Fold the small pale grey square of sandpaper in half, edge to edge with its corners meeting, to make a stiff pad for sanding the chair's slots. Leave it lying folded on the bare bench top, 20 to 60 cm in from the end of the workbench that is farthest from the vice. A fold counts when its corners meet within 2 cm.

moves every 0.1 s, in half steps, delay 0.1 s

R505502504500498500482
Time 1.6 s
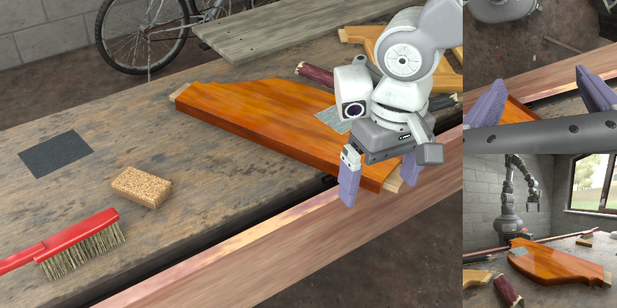C540 R545632377498600502407499464094e603514355

R498506510
R504508523
R513512553498498499500
R517520582497496501500
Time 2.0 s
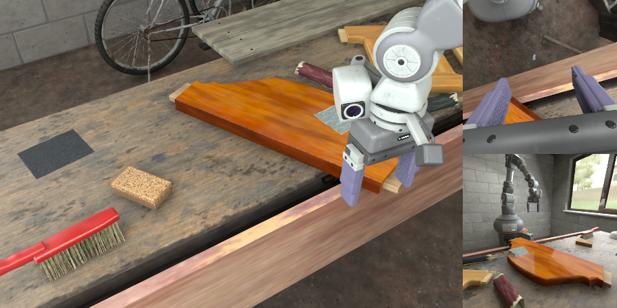C540 R544632378499600502407500463076e603514354

R516526605498494499500
R515530618498492499500
R515532624500490500500
R512534626500490500500
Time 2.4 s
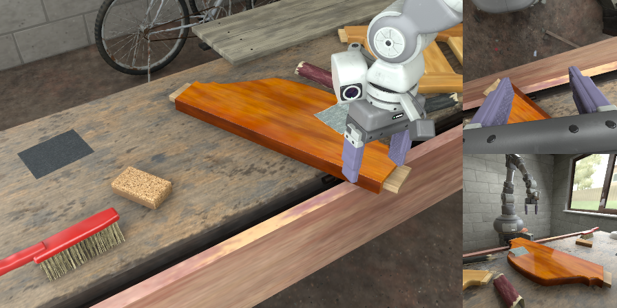C540 R547636395499600501408499460076e599517363

R514534626500492500500
R515532624500492500500
R515532624500492500500
R515532624500492500500
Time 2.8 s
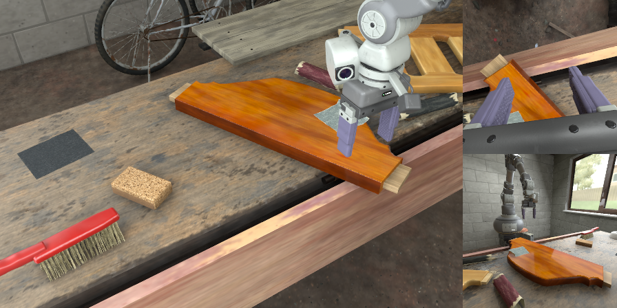C540 R549642416499600500411499455076e596523378

R515532624503492499500
R515534624503492499500
R513532624502492501500
R513534624500492500500
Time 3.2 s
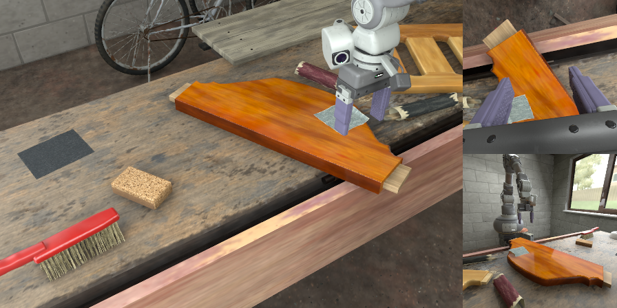C540 R552647438499600500413499451076e594532392

R513534624500490500500
R513536624501490498500
R511540623501490498500
R510548620503492499500
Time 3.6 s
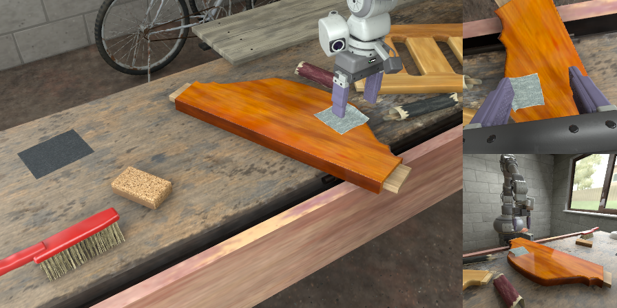C540 R555652459499600499416499446076e595544406

R508560609502494501500
R507572591
R504570566
R499556545
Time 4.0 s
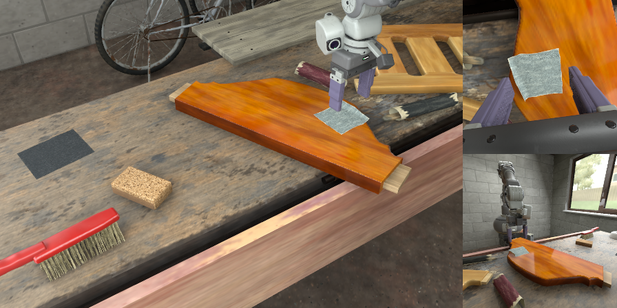C540 R557663476499600499418499443076e595560418

R498536527
hold
hold
hold
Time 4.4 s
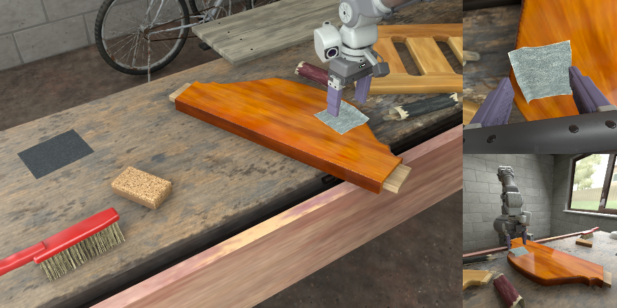C540 R557668480499600500418499443076e594569421

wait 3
R496506509
R496508511
hold
hold
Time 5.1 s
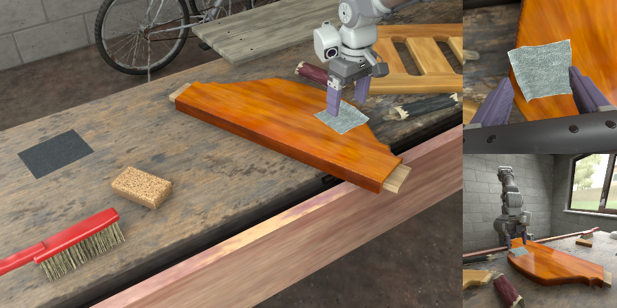C540 R557668480499600500418499443076e594569421

hold
R496516516501500498500
R495530524501498496500
R493540523502498494500
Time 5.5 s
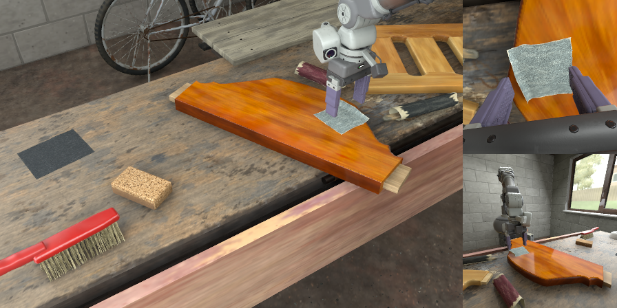C540 R556669481500600501418500443076e593570422

R496540516503498493500
R497530507505500493500
R500522506505500493500
R504514510
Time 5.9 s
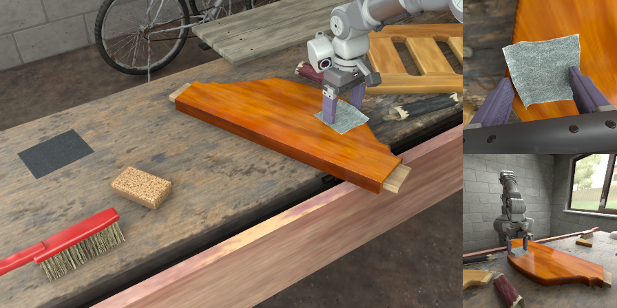C540 R556675483503600502418504443076e590575423

R515512517
R526514526
R535514531
R533514530498500499500
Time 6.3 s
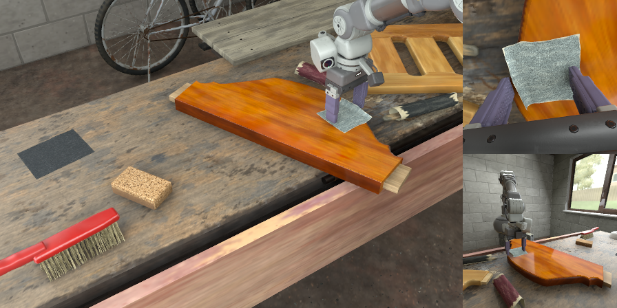C540 R558675484504600503418505443076e591576423

R528516526497500501500
R518520520493500508500
R509526514487500516500
R502528512485500522500
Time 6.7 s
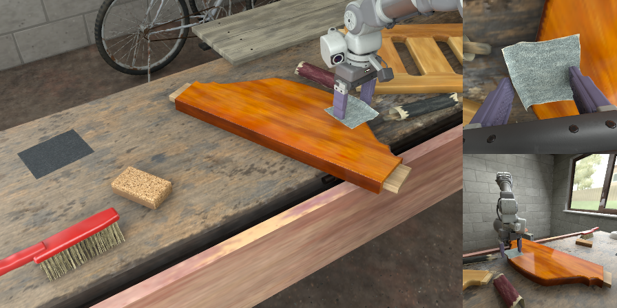C540 R563676487499600500418500443076e595579425

R500528511485500520488
R500524511491500512500
hold
hold
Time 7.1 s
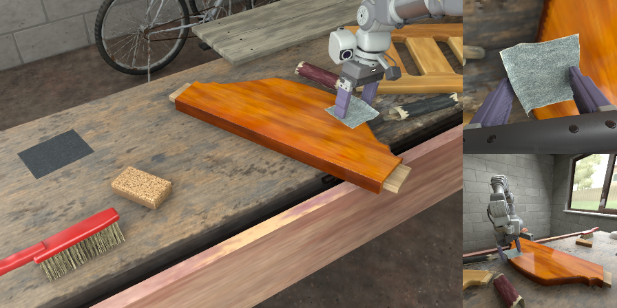C540 R563677487488599492419485443076e602584428

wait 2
R500520511502500494500
R501518509509500484500
R500512506515500474500
R500508506523500464500
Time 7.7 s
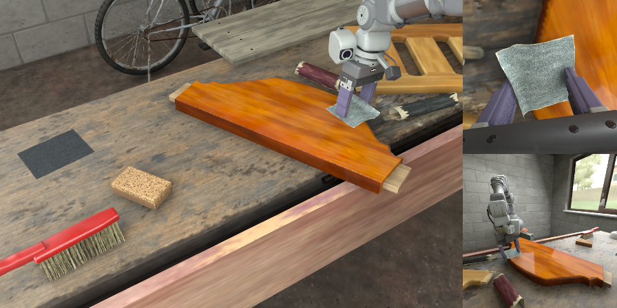C540 R563677487488599493419486443065e602584428

R500506504526500461500
R499504504527500459500
R496504500526500457496
R493504497526500457500
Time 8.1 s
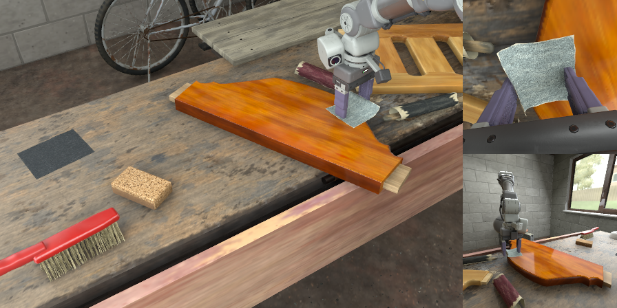C540 R562675487505600505418507443064e591576423

R489506496526500457490
R486508492527500459500
R487508495527500459500
R483510493525498458500
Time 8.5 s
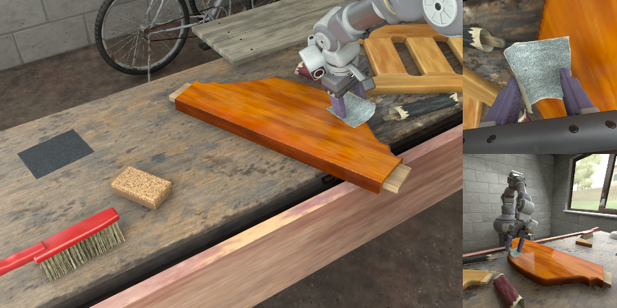C540 R561672486531593522424538448053e576574415

R483512493525500458494
R483514493525500458500
R485514494526500463494
R485520494517500473500
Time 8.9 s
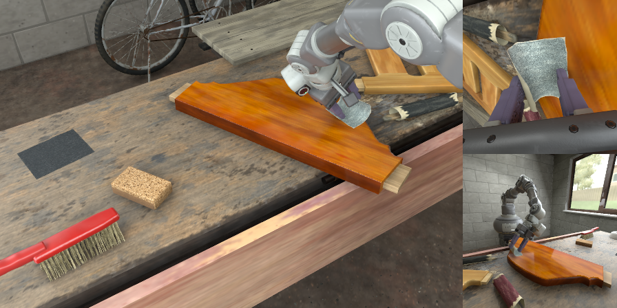C540 R559670485551578536436563456045e562579406

R489522496510500485494
R491526496503500493500
R492524499501500498493
R490528498
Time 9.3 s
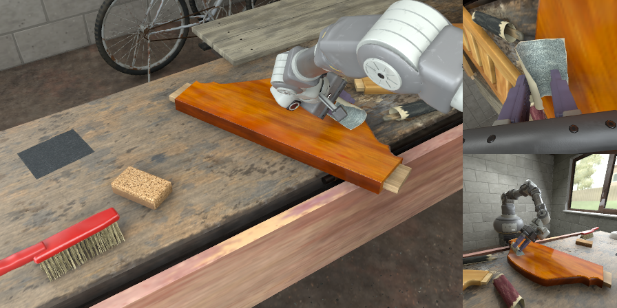C540 R557671483561567543445574462030e555585402

R492524499497500503494
R495520502488500513500
R499510504482500523503
R500506504476500533500
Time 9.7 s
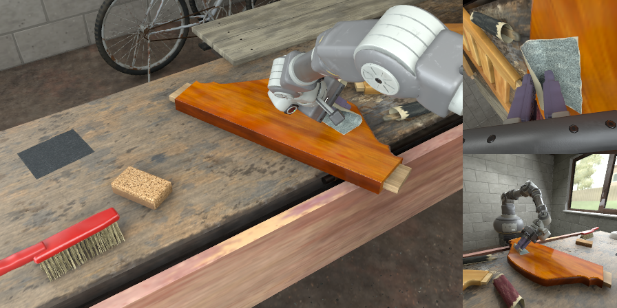C540 R556672482561567543445574462015e555586402

R497504503474500537500
R494504500473500541500
R492504499473500541509
R490504498472500538500
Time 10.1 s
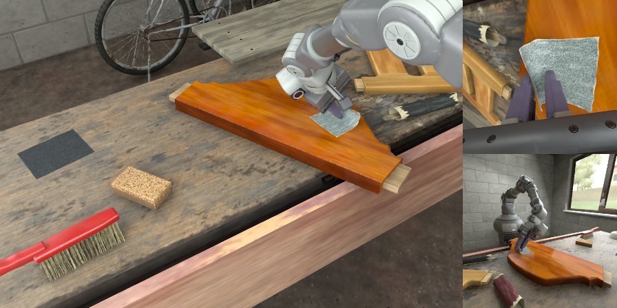C540 R555672482544584531431554452018e564577408

R489504500472500538504
R491504501472500538500
R492504503474500537500
R496502505483500526500
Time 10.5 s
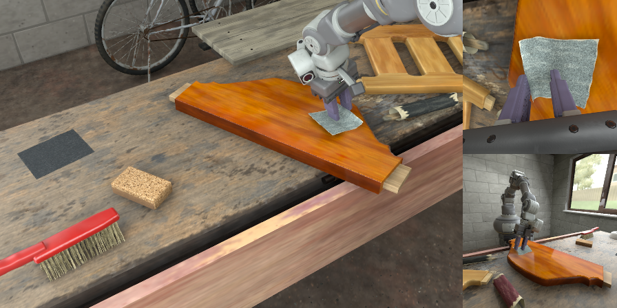C540 R554672481523596516421529445029e577572415

hold
R497504503497500503500
hold
hold
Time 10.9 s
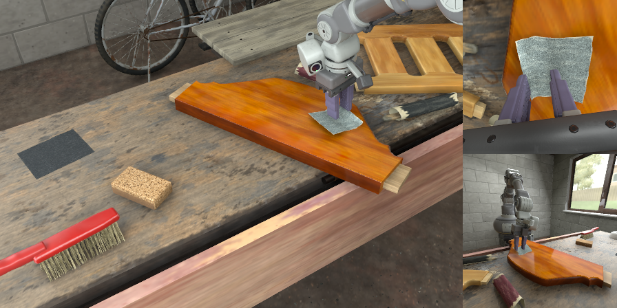C540 R554672481512599510419516443029e583571418

hold
hold
R497498507496510505512
R493492506494520510535
R494488500490520515500
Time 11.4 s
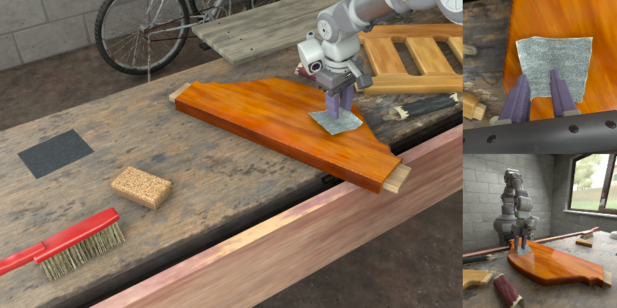C540 R553672481511599508417514446029e584572418

R495490491489510517540
R498496488490502515540
R495500491493500512540
R496502499495500507540
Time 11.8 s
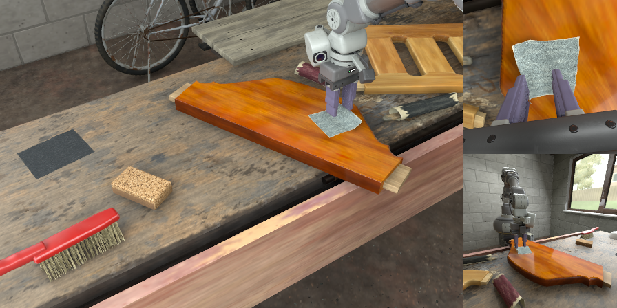C540 R553669478502600502413502451044e588570420

R497502503497500503521
hold
hold
R498506506
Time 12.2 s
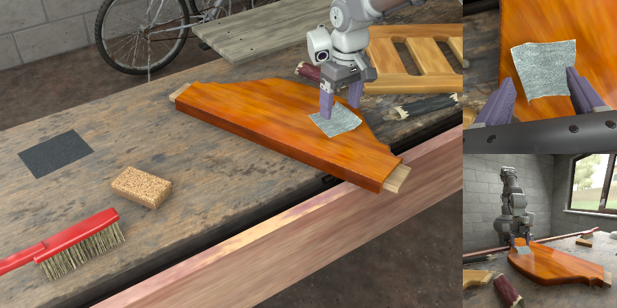C540 R552669478500600500413500451076e590569420

R498506506500500500500
hold
R500504506
hold
hold
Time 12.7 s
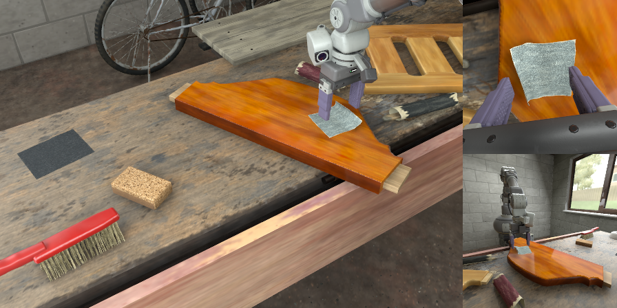C540 R552669478500600500413500451076e590569420

hold
hold
hold
R500506506
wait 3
R496516511501508498500
R494526515501516496500
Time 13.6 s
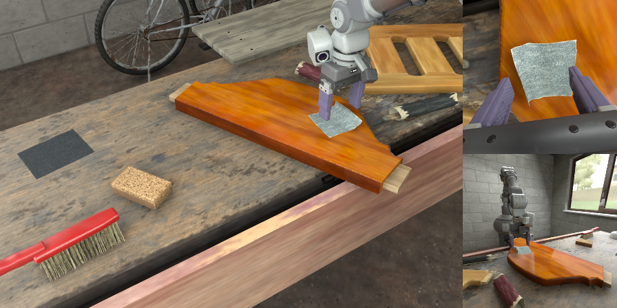C540 R553670478500600500413500451076e590569420

R494534515502514494500
R496534511
R499530508
R500524506501500498500
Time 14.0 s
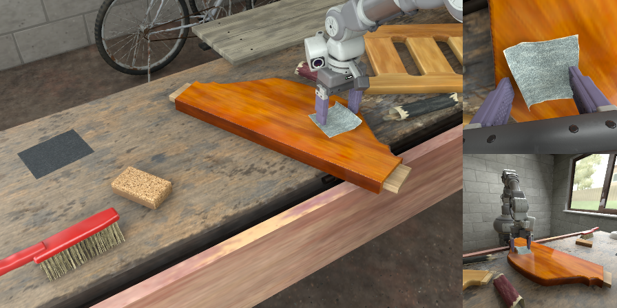C540 R552674479502600501410502458076e587573421

hold
R500514506
hold
R500514504499500497488
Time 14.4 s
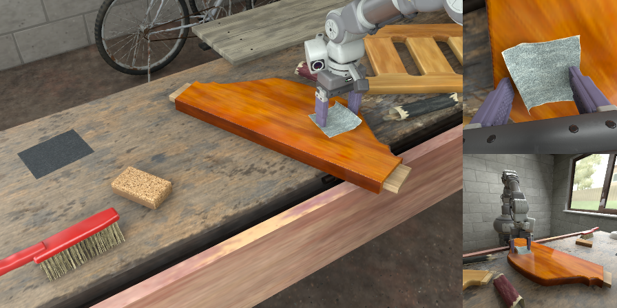C540 R552675479502600502409502458076e587574421

hold
hold
hold
hold
hold
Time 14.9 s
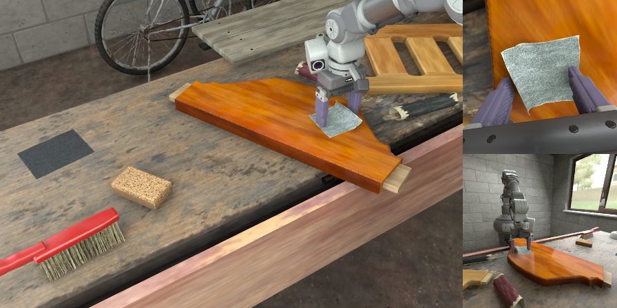C540 R552675479501600501409502458066e588574421

R500514506
R500514506502500494500
R498512506504500489500
R498510506507500481500
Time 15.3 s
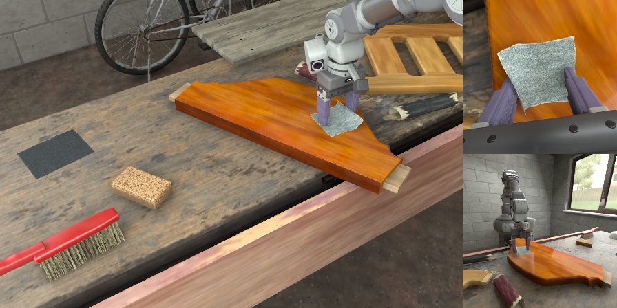C540 R552675479502600502409503458064e587574421

R497510503511500472500
R493508501513500467500
R489508500516500461496
R486508499517500457500
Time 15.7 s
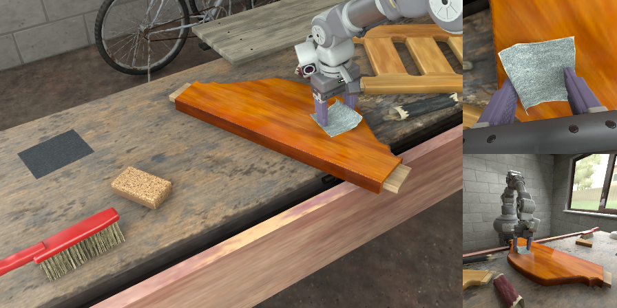C540 R551674479516598508411518459063e580574418

R484508498520500454492
R480510496520500454500
R484508498520500454497
R481510494518500455500
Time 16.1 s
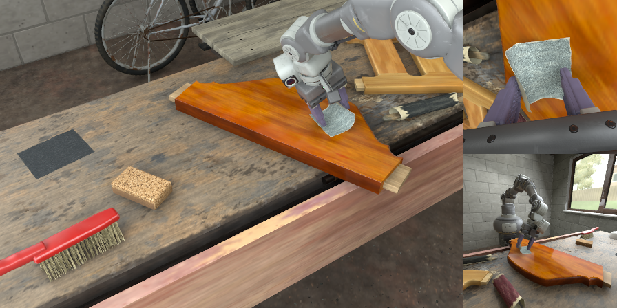C540 R549672478540590519419544463050e567578410

R483512495518500455497
R481516494518500455500
R483518495517500464494
R484524496510500476500
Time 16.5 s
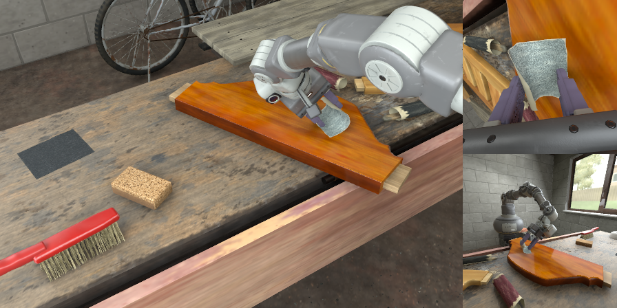C540 R546671476562573529433568469038e557588404

R488524497504498489494
R489528500
R491526501498500499493
R491528501
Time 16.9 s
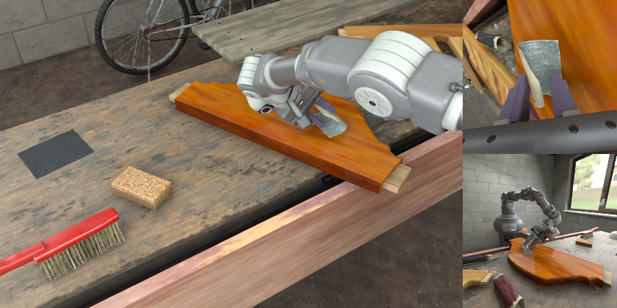C540 R545671476567567532440575472030e553595401

R493524501497500503495
R495522502495500507500
R497518503496500509500
R499518504
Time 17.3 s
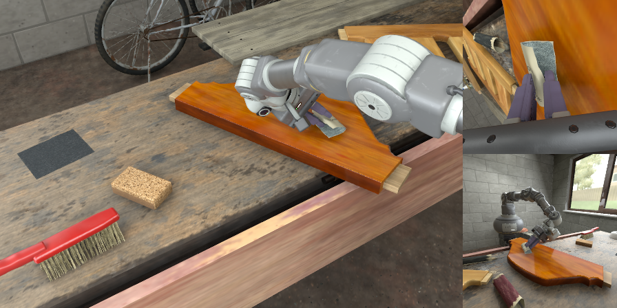C540 R544672475567567532439574472015e553597402

hold
hold
R500520504491500518503
R502520505484500530500
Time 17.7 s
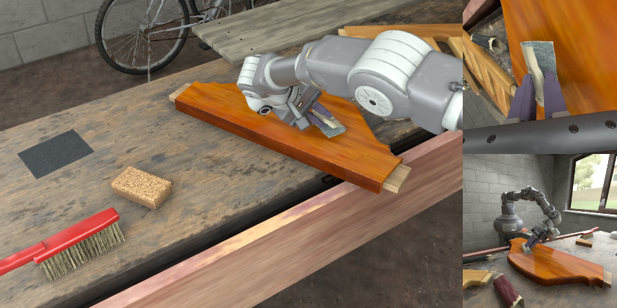C540 R544672475566569531438573471016e553595402

R502520505479500541500
R502518505479500541500
R500512504479500541500
R497508503479500541500
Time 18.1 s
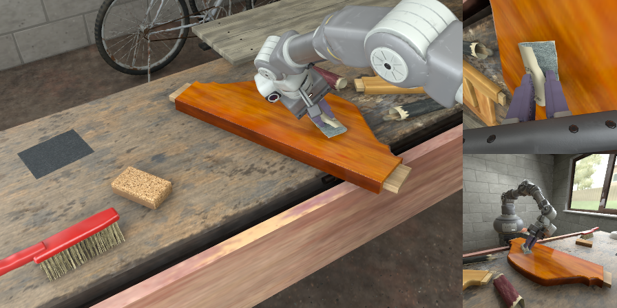C540 R545673476549584523424554464018e559585405

R491504501481500542500
R487502499482500540504
R486502499484500535500
R485502500486500529507
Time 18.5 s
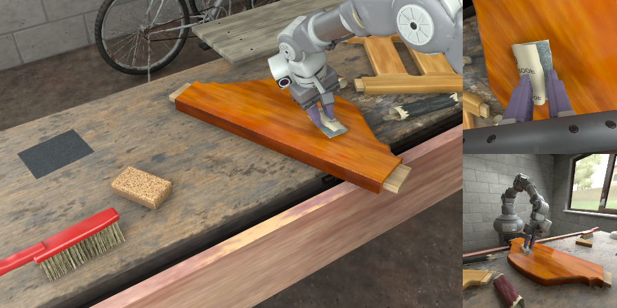C540 R543673475527595513414530459023e568576410

R488502502488500523500
R493502501491500518500
R497504503493500512500
hold
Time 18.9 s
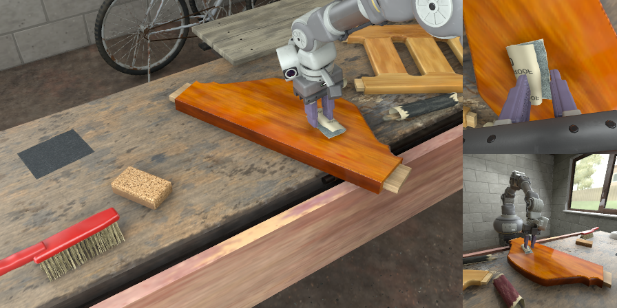C540 R542673474514599507411515458030e575573414

hold
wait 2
R494502504499500504500
R492502503494500509500
R491502501494500510500
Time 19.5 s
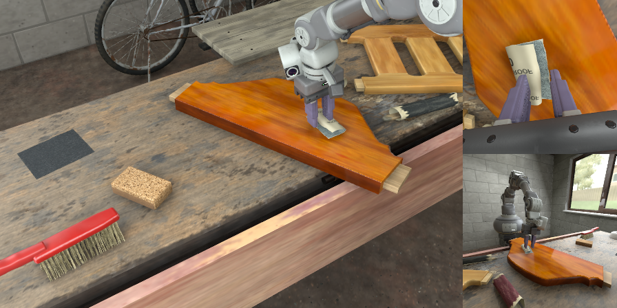C540 R541673474511599506410513458030e576573415

R491502501493500512500
hold
hold
hold
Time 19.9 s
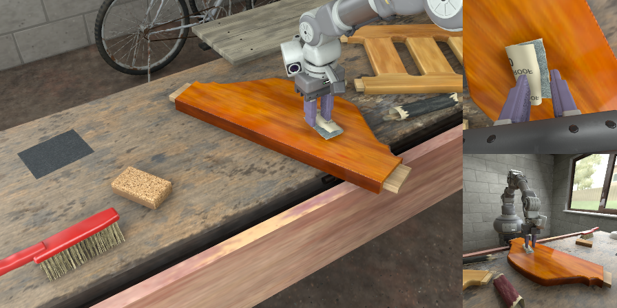C540 R540672473505600503410505457030e579572416

hold
R500510506498500506500
R501514509496500509500
R501520507493500512500
R500522506493500512500
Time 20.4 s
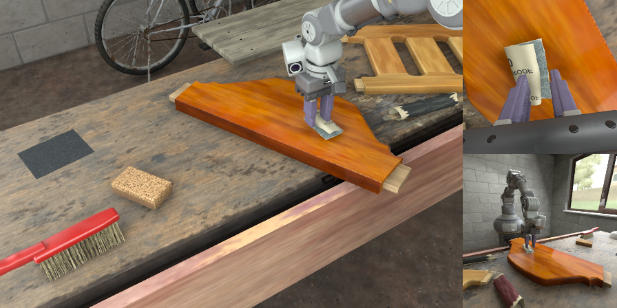C540 R540673473502600502410502457030e581572417

R498526506
R500526506
hold
R499516504
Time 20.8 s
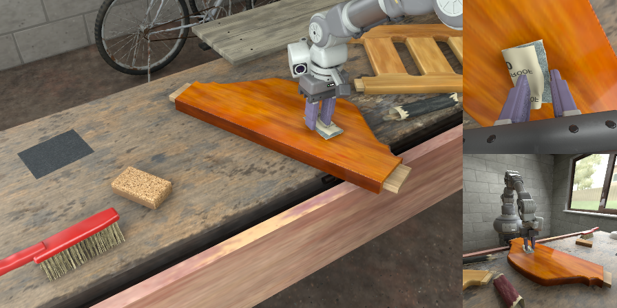C540 R540675474496600499410496457030e583574419

R500500504499500497500
R503482503500500494515
R510470496
R516466487501500496500
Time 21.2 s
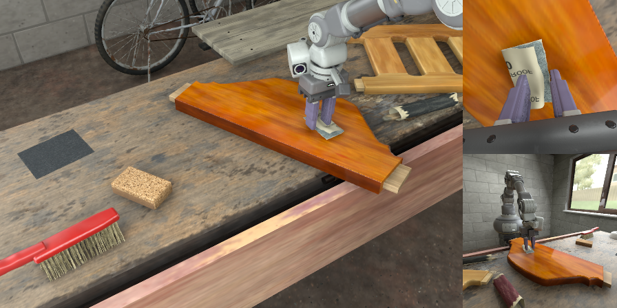C540 R540674474498600499410498457030e583573419

R513478488
hold
hold
R500504506
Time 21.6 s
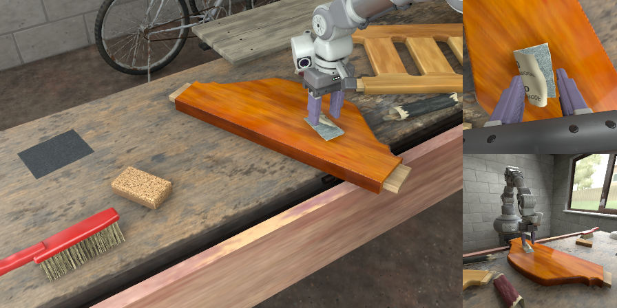C540 R543669471500600500410500457045e584567416

hold
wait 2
R508506497500496500500
R515510484500494500500
R517516474500494500500
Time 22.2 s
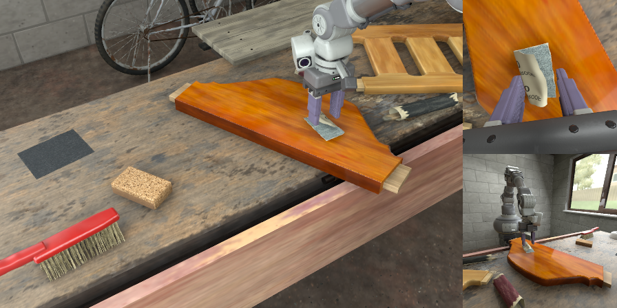C540 R543669471500600500410500457045e584567416

R511520472
R504528480497498503500
R497532490495500507500
R496536499
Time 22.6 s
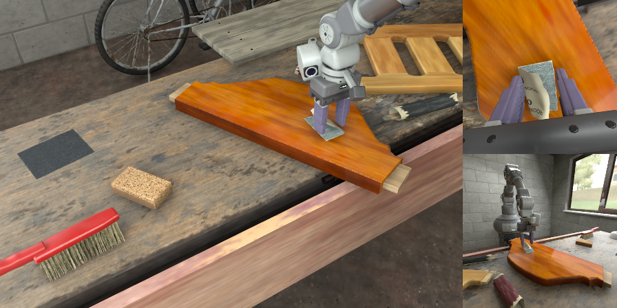C540 R545672466499600500411499454045e585563415

R494532504497500503500
R496522505
R499516504
R500500506501500498500
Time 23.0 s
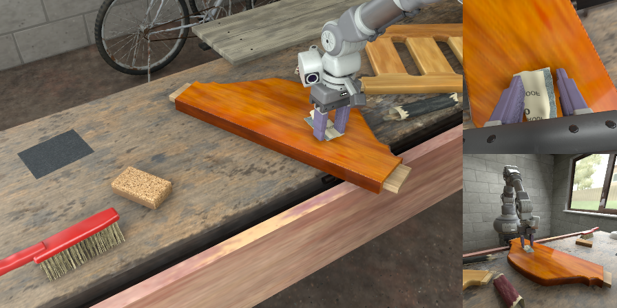C540 R545675465497600499411497455045e586566417

R503484508502500494500
R504472517
R502468527
R496478537
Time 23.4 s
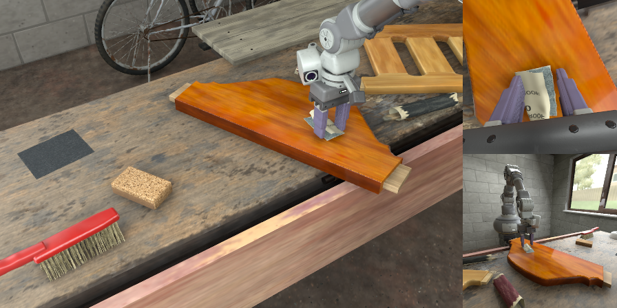C540 R545673466499600500411499455045e585564415

R490490541
R489498532
hold
hold
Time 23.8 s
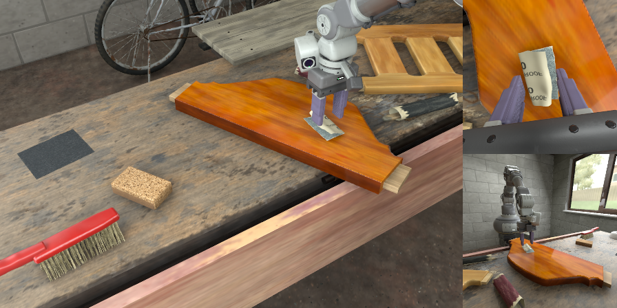C540 R544669471499600500411499455045e585566417

hold
R487506521
R476510538
R467518549
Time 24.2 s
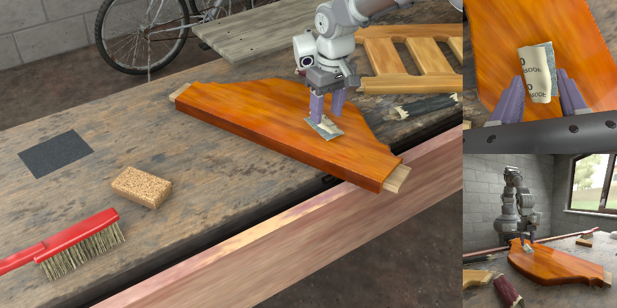C540 R543669473499600500411499455045e585567417

R466524547
R475530531499500504500
R483534517498500506500
R491536507498500506500
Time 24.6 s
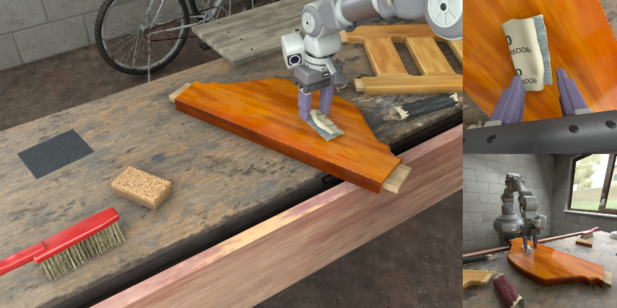C540 R538673479498600499411498455045e582578420

R493532506
R496522505
R496516505
R500502506499500497500
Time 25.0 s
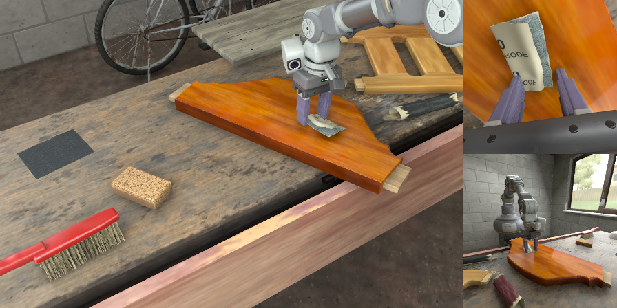C540 R538675479497600499411497455045e582581421

R502484505500500496500
R510474502501500496500
R516468491
R525478476
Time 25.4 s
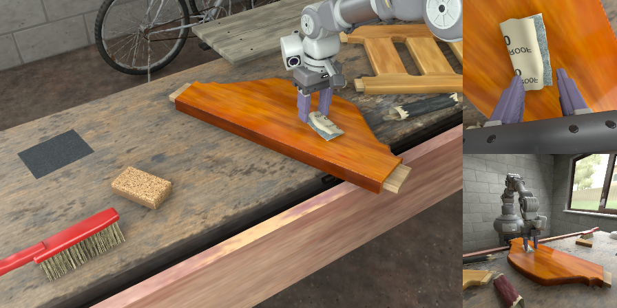C540 R538673479499600500411499455045e582579420

R527488465
R520496471
hold
hold
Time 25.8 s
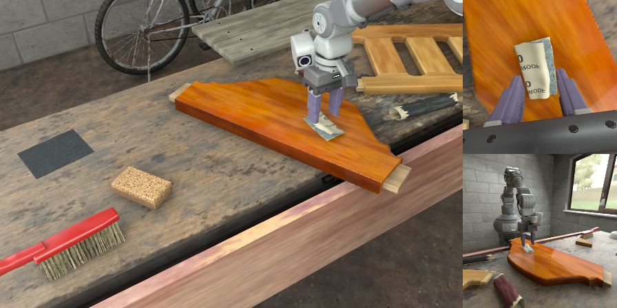C540 R543669473499600501411499455045e584568417

hold
hold
R499506504507500503505
R500508504518500509500
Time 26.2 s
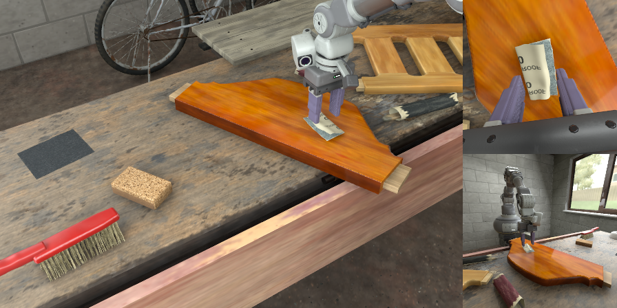C540 R543669473499600500411499455045e584568417

R502508505527500517500
R505508504534502522500
R505508504538502524500
R503508503540502525500
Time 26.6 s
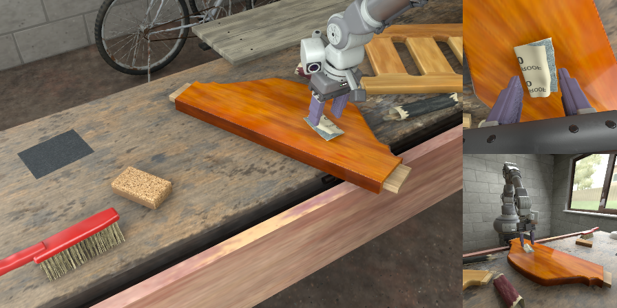C540 R543670473489598518411498455050e587561415

R503508503540500525500
R505510504538502524500
R506510502538502524500
R506508502538502524500
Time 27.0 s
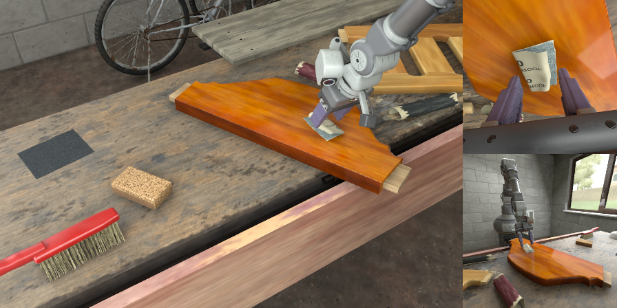C540 R544671472476589538411495455050e591554412

R507508503537500521500
R507508503533500520500
R503516503521500513500
R501522503510500506500
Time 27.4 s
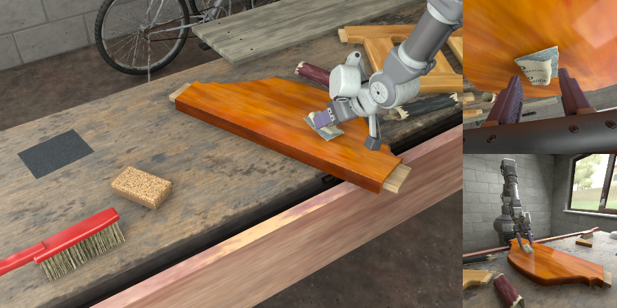C540 R545671472464572559411493454050e591554412

hold
R500514504
hold
R500506506498500499484
hold
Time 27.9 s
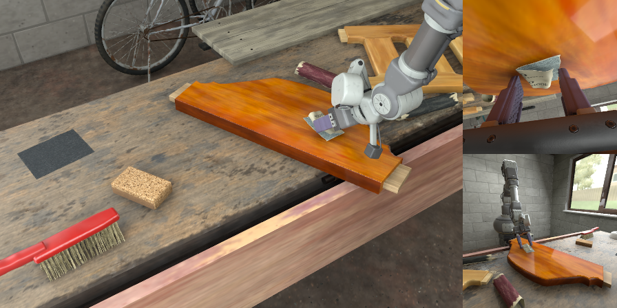C540 R545673472463570561411493454049e590556413

hold
hold
R500506504
hold
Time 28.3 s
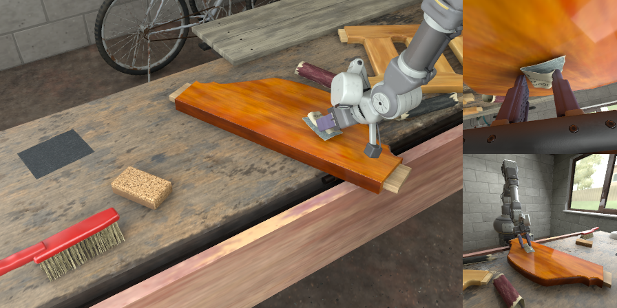C540 R545673472463570561411493454034e590556413

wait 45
R500500504
R500492504
R500474504
R499460504
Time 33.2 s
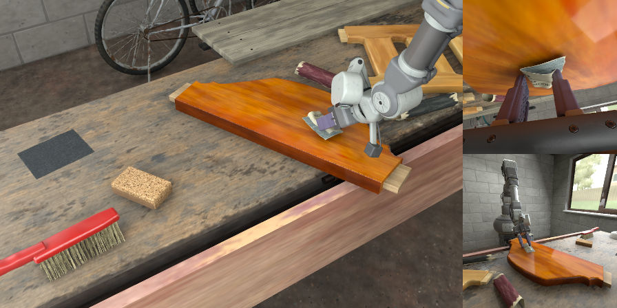C540 R545672472463570561411493454034e590556413

R499454504
R500458504
R500472504
hold
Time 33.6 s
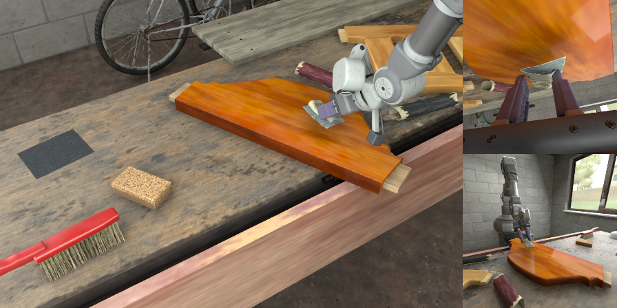C540 R545664472463570561411493454034e592550409

hold
hold
hold
R486506503499496502500
R469508503499494502500
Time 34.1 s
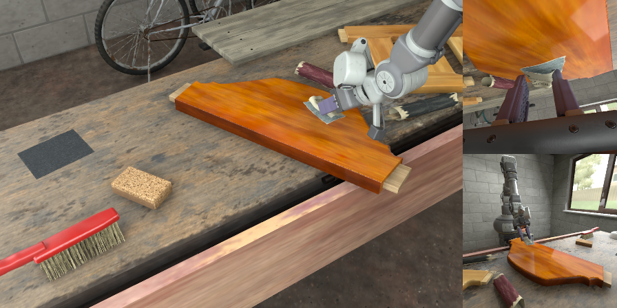C540 R545662472463570561411493454034e593548409

R438508499501488503500
R410508494501484503500
R387508491503480503500
R375508489503478503500
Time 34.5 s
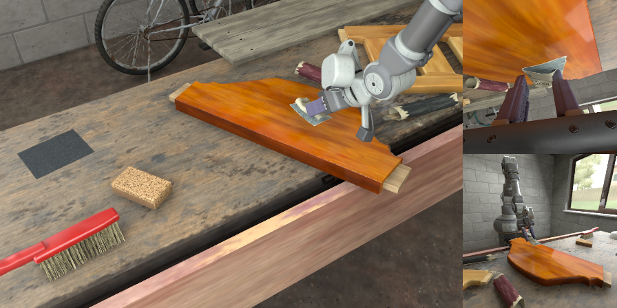C540 R536662471459569559414492449034e590550409

R372510487503476503500
R372508487503476503500
R372510487503474503500
R372508487502474505500
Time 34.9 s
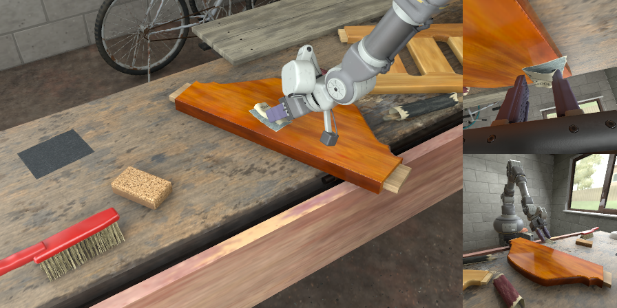C540 R516663469451568555421492439034e582555408

R373510488502476505500
R374510486502476505500
R372510485503476503500
R372510485503476503500
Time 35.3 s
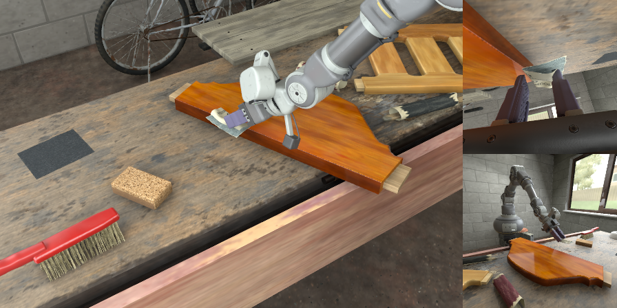C540 R490663465441565548432492427034e575563409

R372510485503476503500
R372512485502474505500
R370512485502474505500
R374516486502474505500
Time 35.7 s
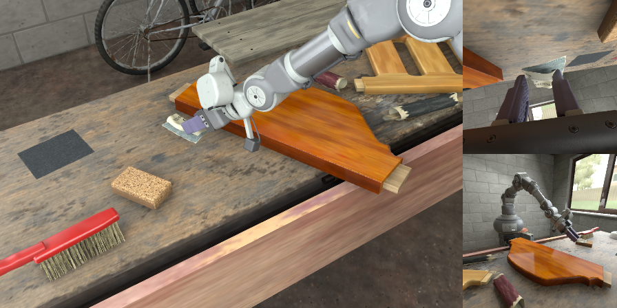C540 R470663463434563541442492419034e568575410

R387524487503476503500
R409536491503482503500
R443554497
R472566500
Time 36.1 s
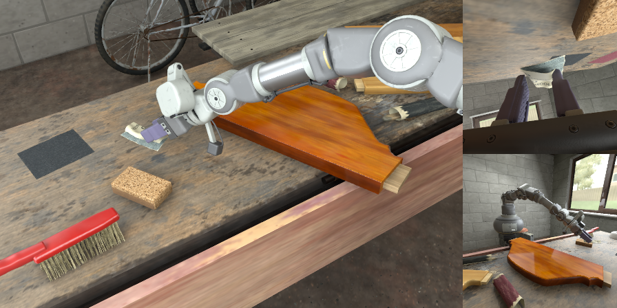C540 R446666460427561531456493411034e562596410

R492566503499498502500
R501558507
R503548508
R503540508
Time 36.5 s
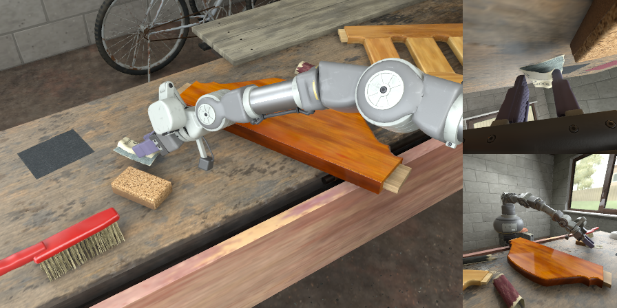C540 R442675459426560530458493410034e559610407

R502528505
R504518506
R504512506
hold
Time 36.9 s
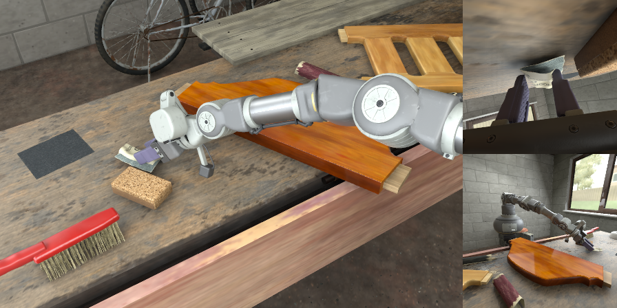C540 R442679459425560530458493410034e558614406

hold
R504512506499500497517
R504512506498500495500
hold
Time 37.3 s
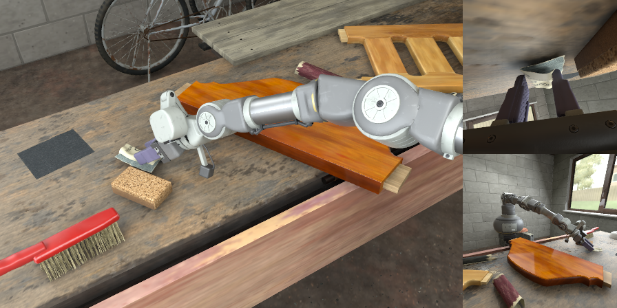C540 R442680459425560530458493410034e558614406

R504508506
R512498503497500497500
R522484498
R544466487495500491500
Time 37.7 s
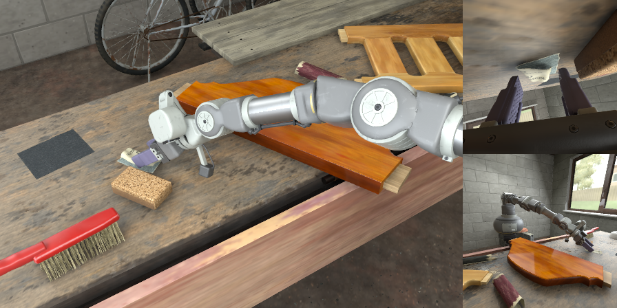C540 R442680458427561529458493410051e557614405

R565450479494498487500
R581440476492498482500
R581440476489500480540
R566452481489500480540
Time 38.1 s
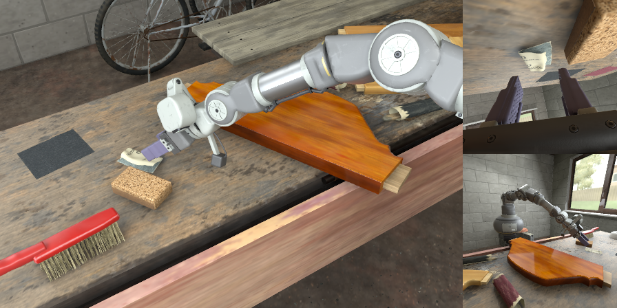C540 R451670454430566528458494409051e563591411

R546466486491500484540
R526484493496498490535
hold
hold
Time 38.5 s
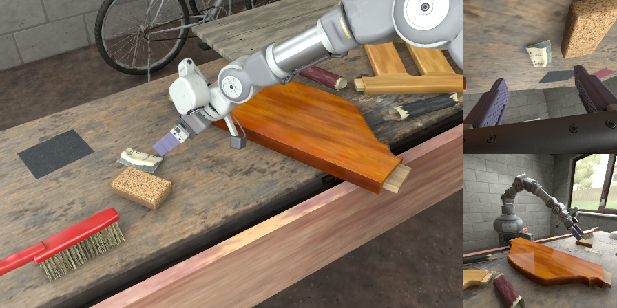C540 R460662451436573525458493410091e568576410

hold
hold
R502506505498500499500
hold
hold
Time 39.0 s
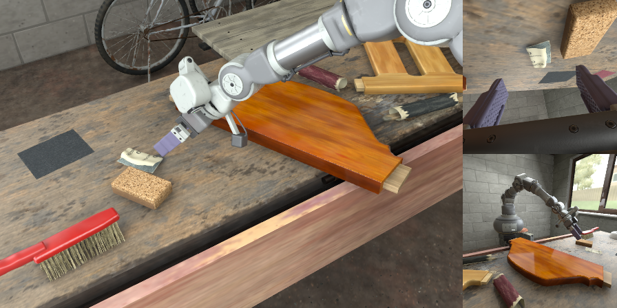C540 R461662450437574524458493410094e568576410

hold
hold
R503508503
R503510503
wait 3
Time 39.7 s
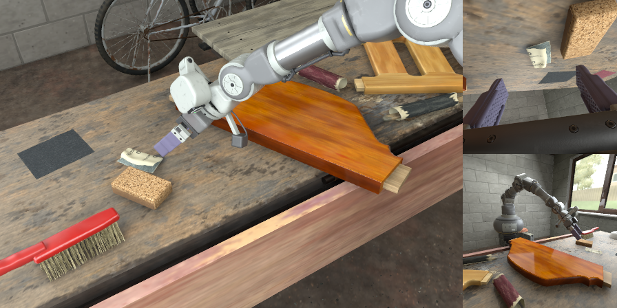C540 R461662450437574524458493410094e568576411

hold
hold
hold
hold
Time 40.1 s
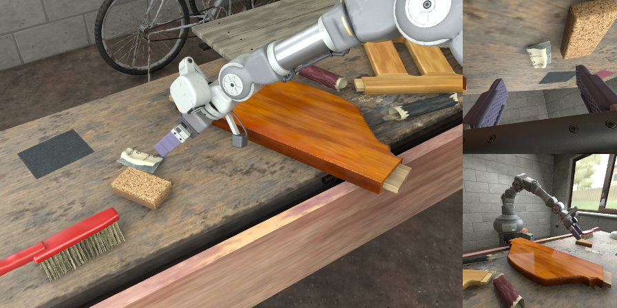C540 R461662450437574524458493410094e568576411

hold
hold
hold
hold
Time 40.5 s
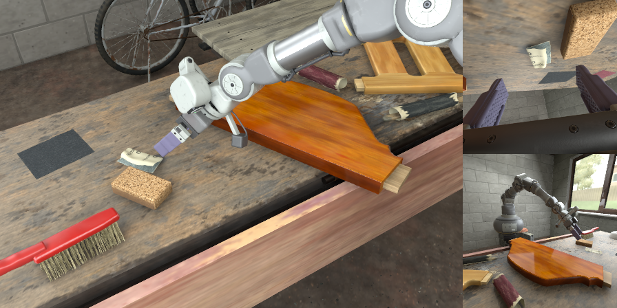C540 R461662450437574524458493410094e568576411

done
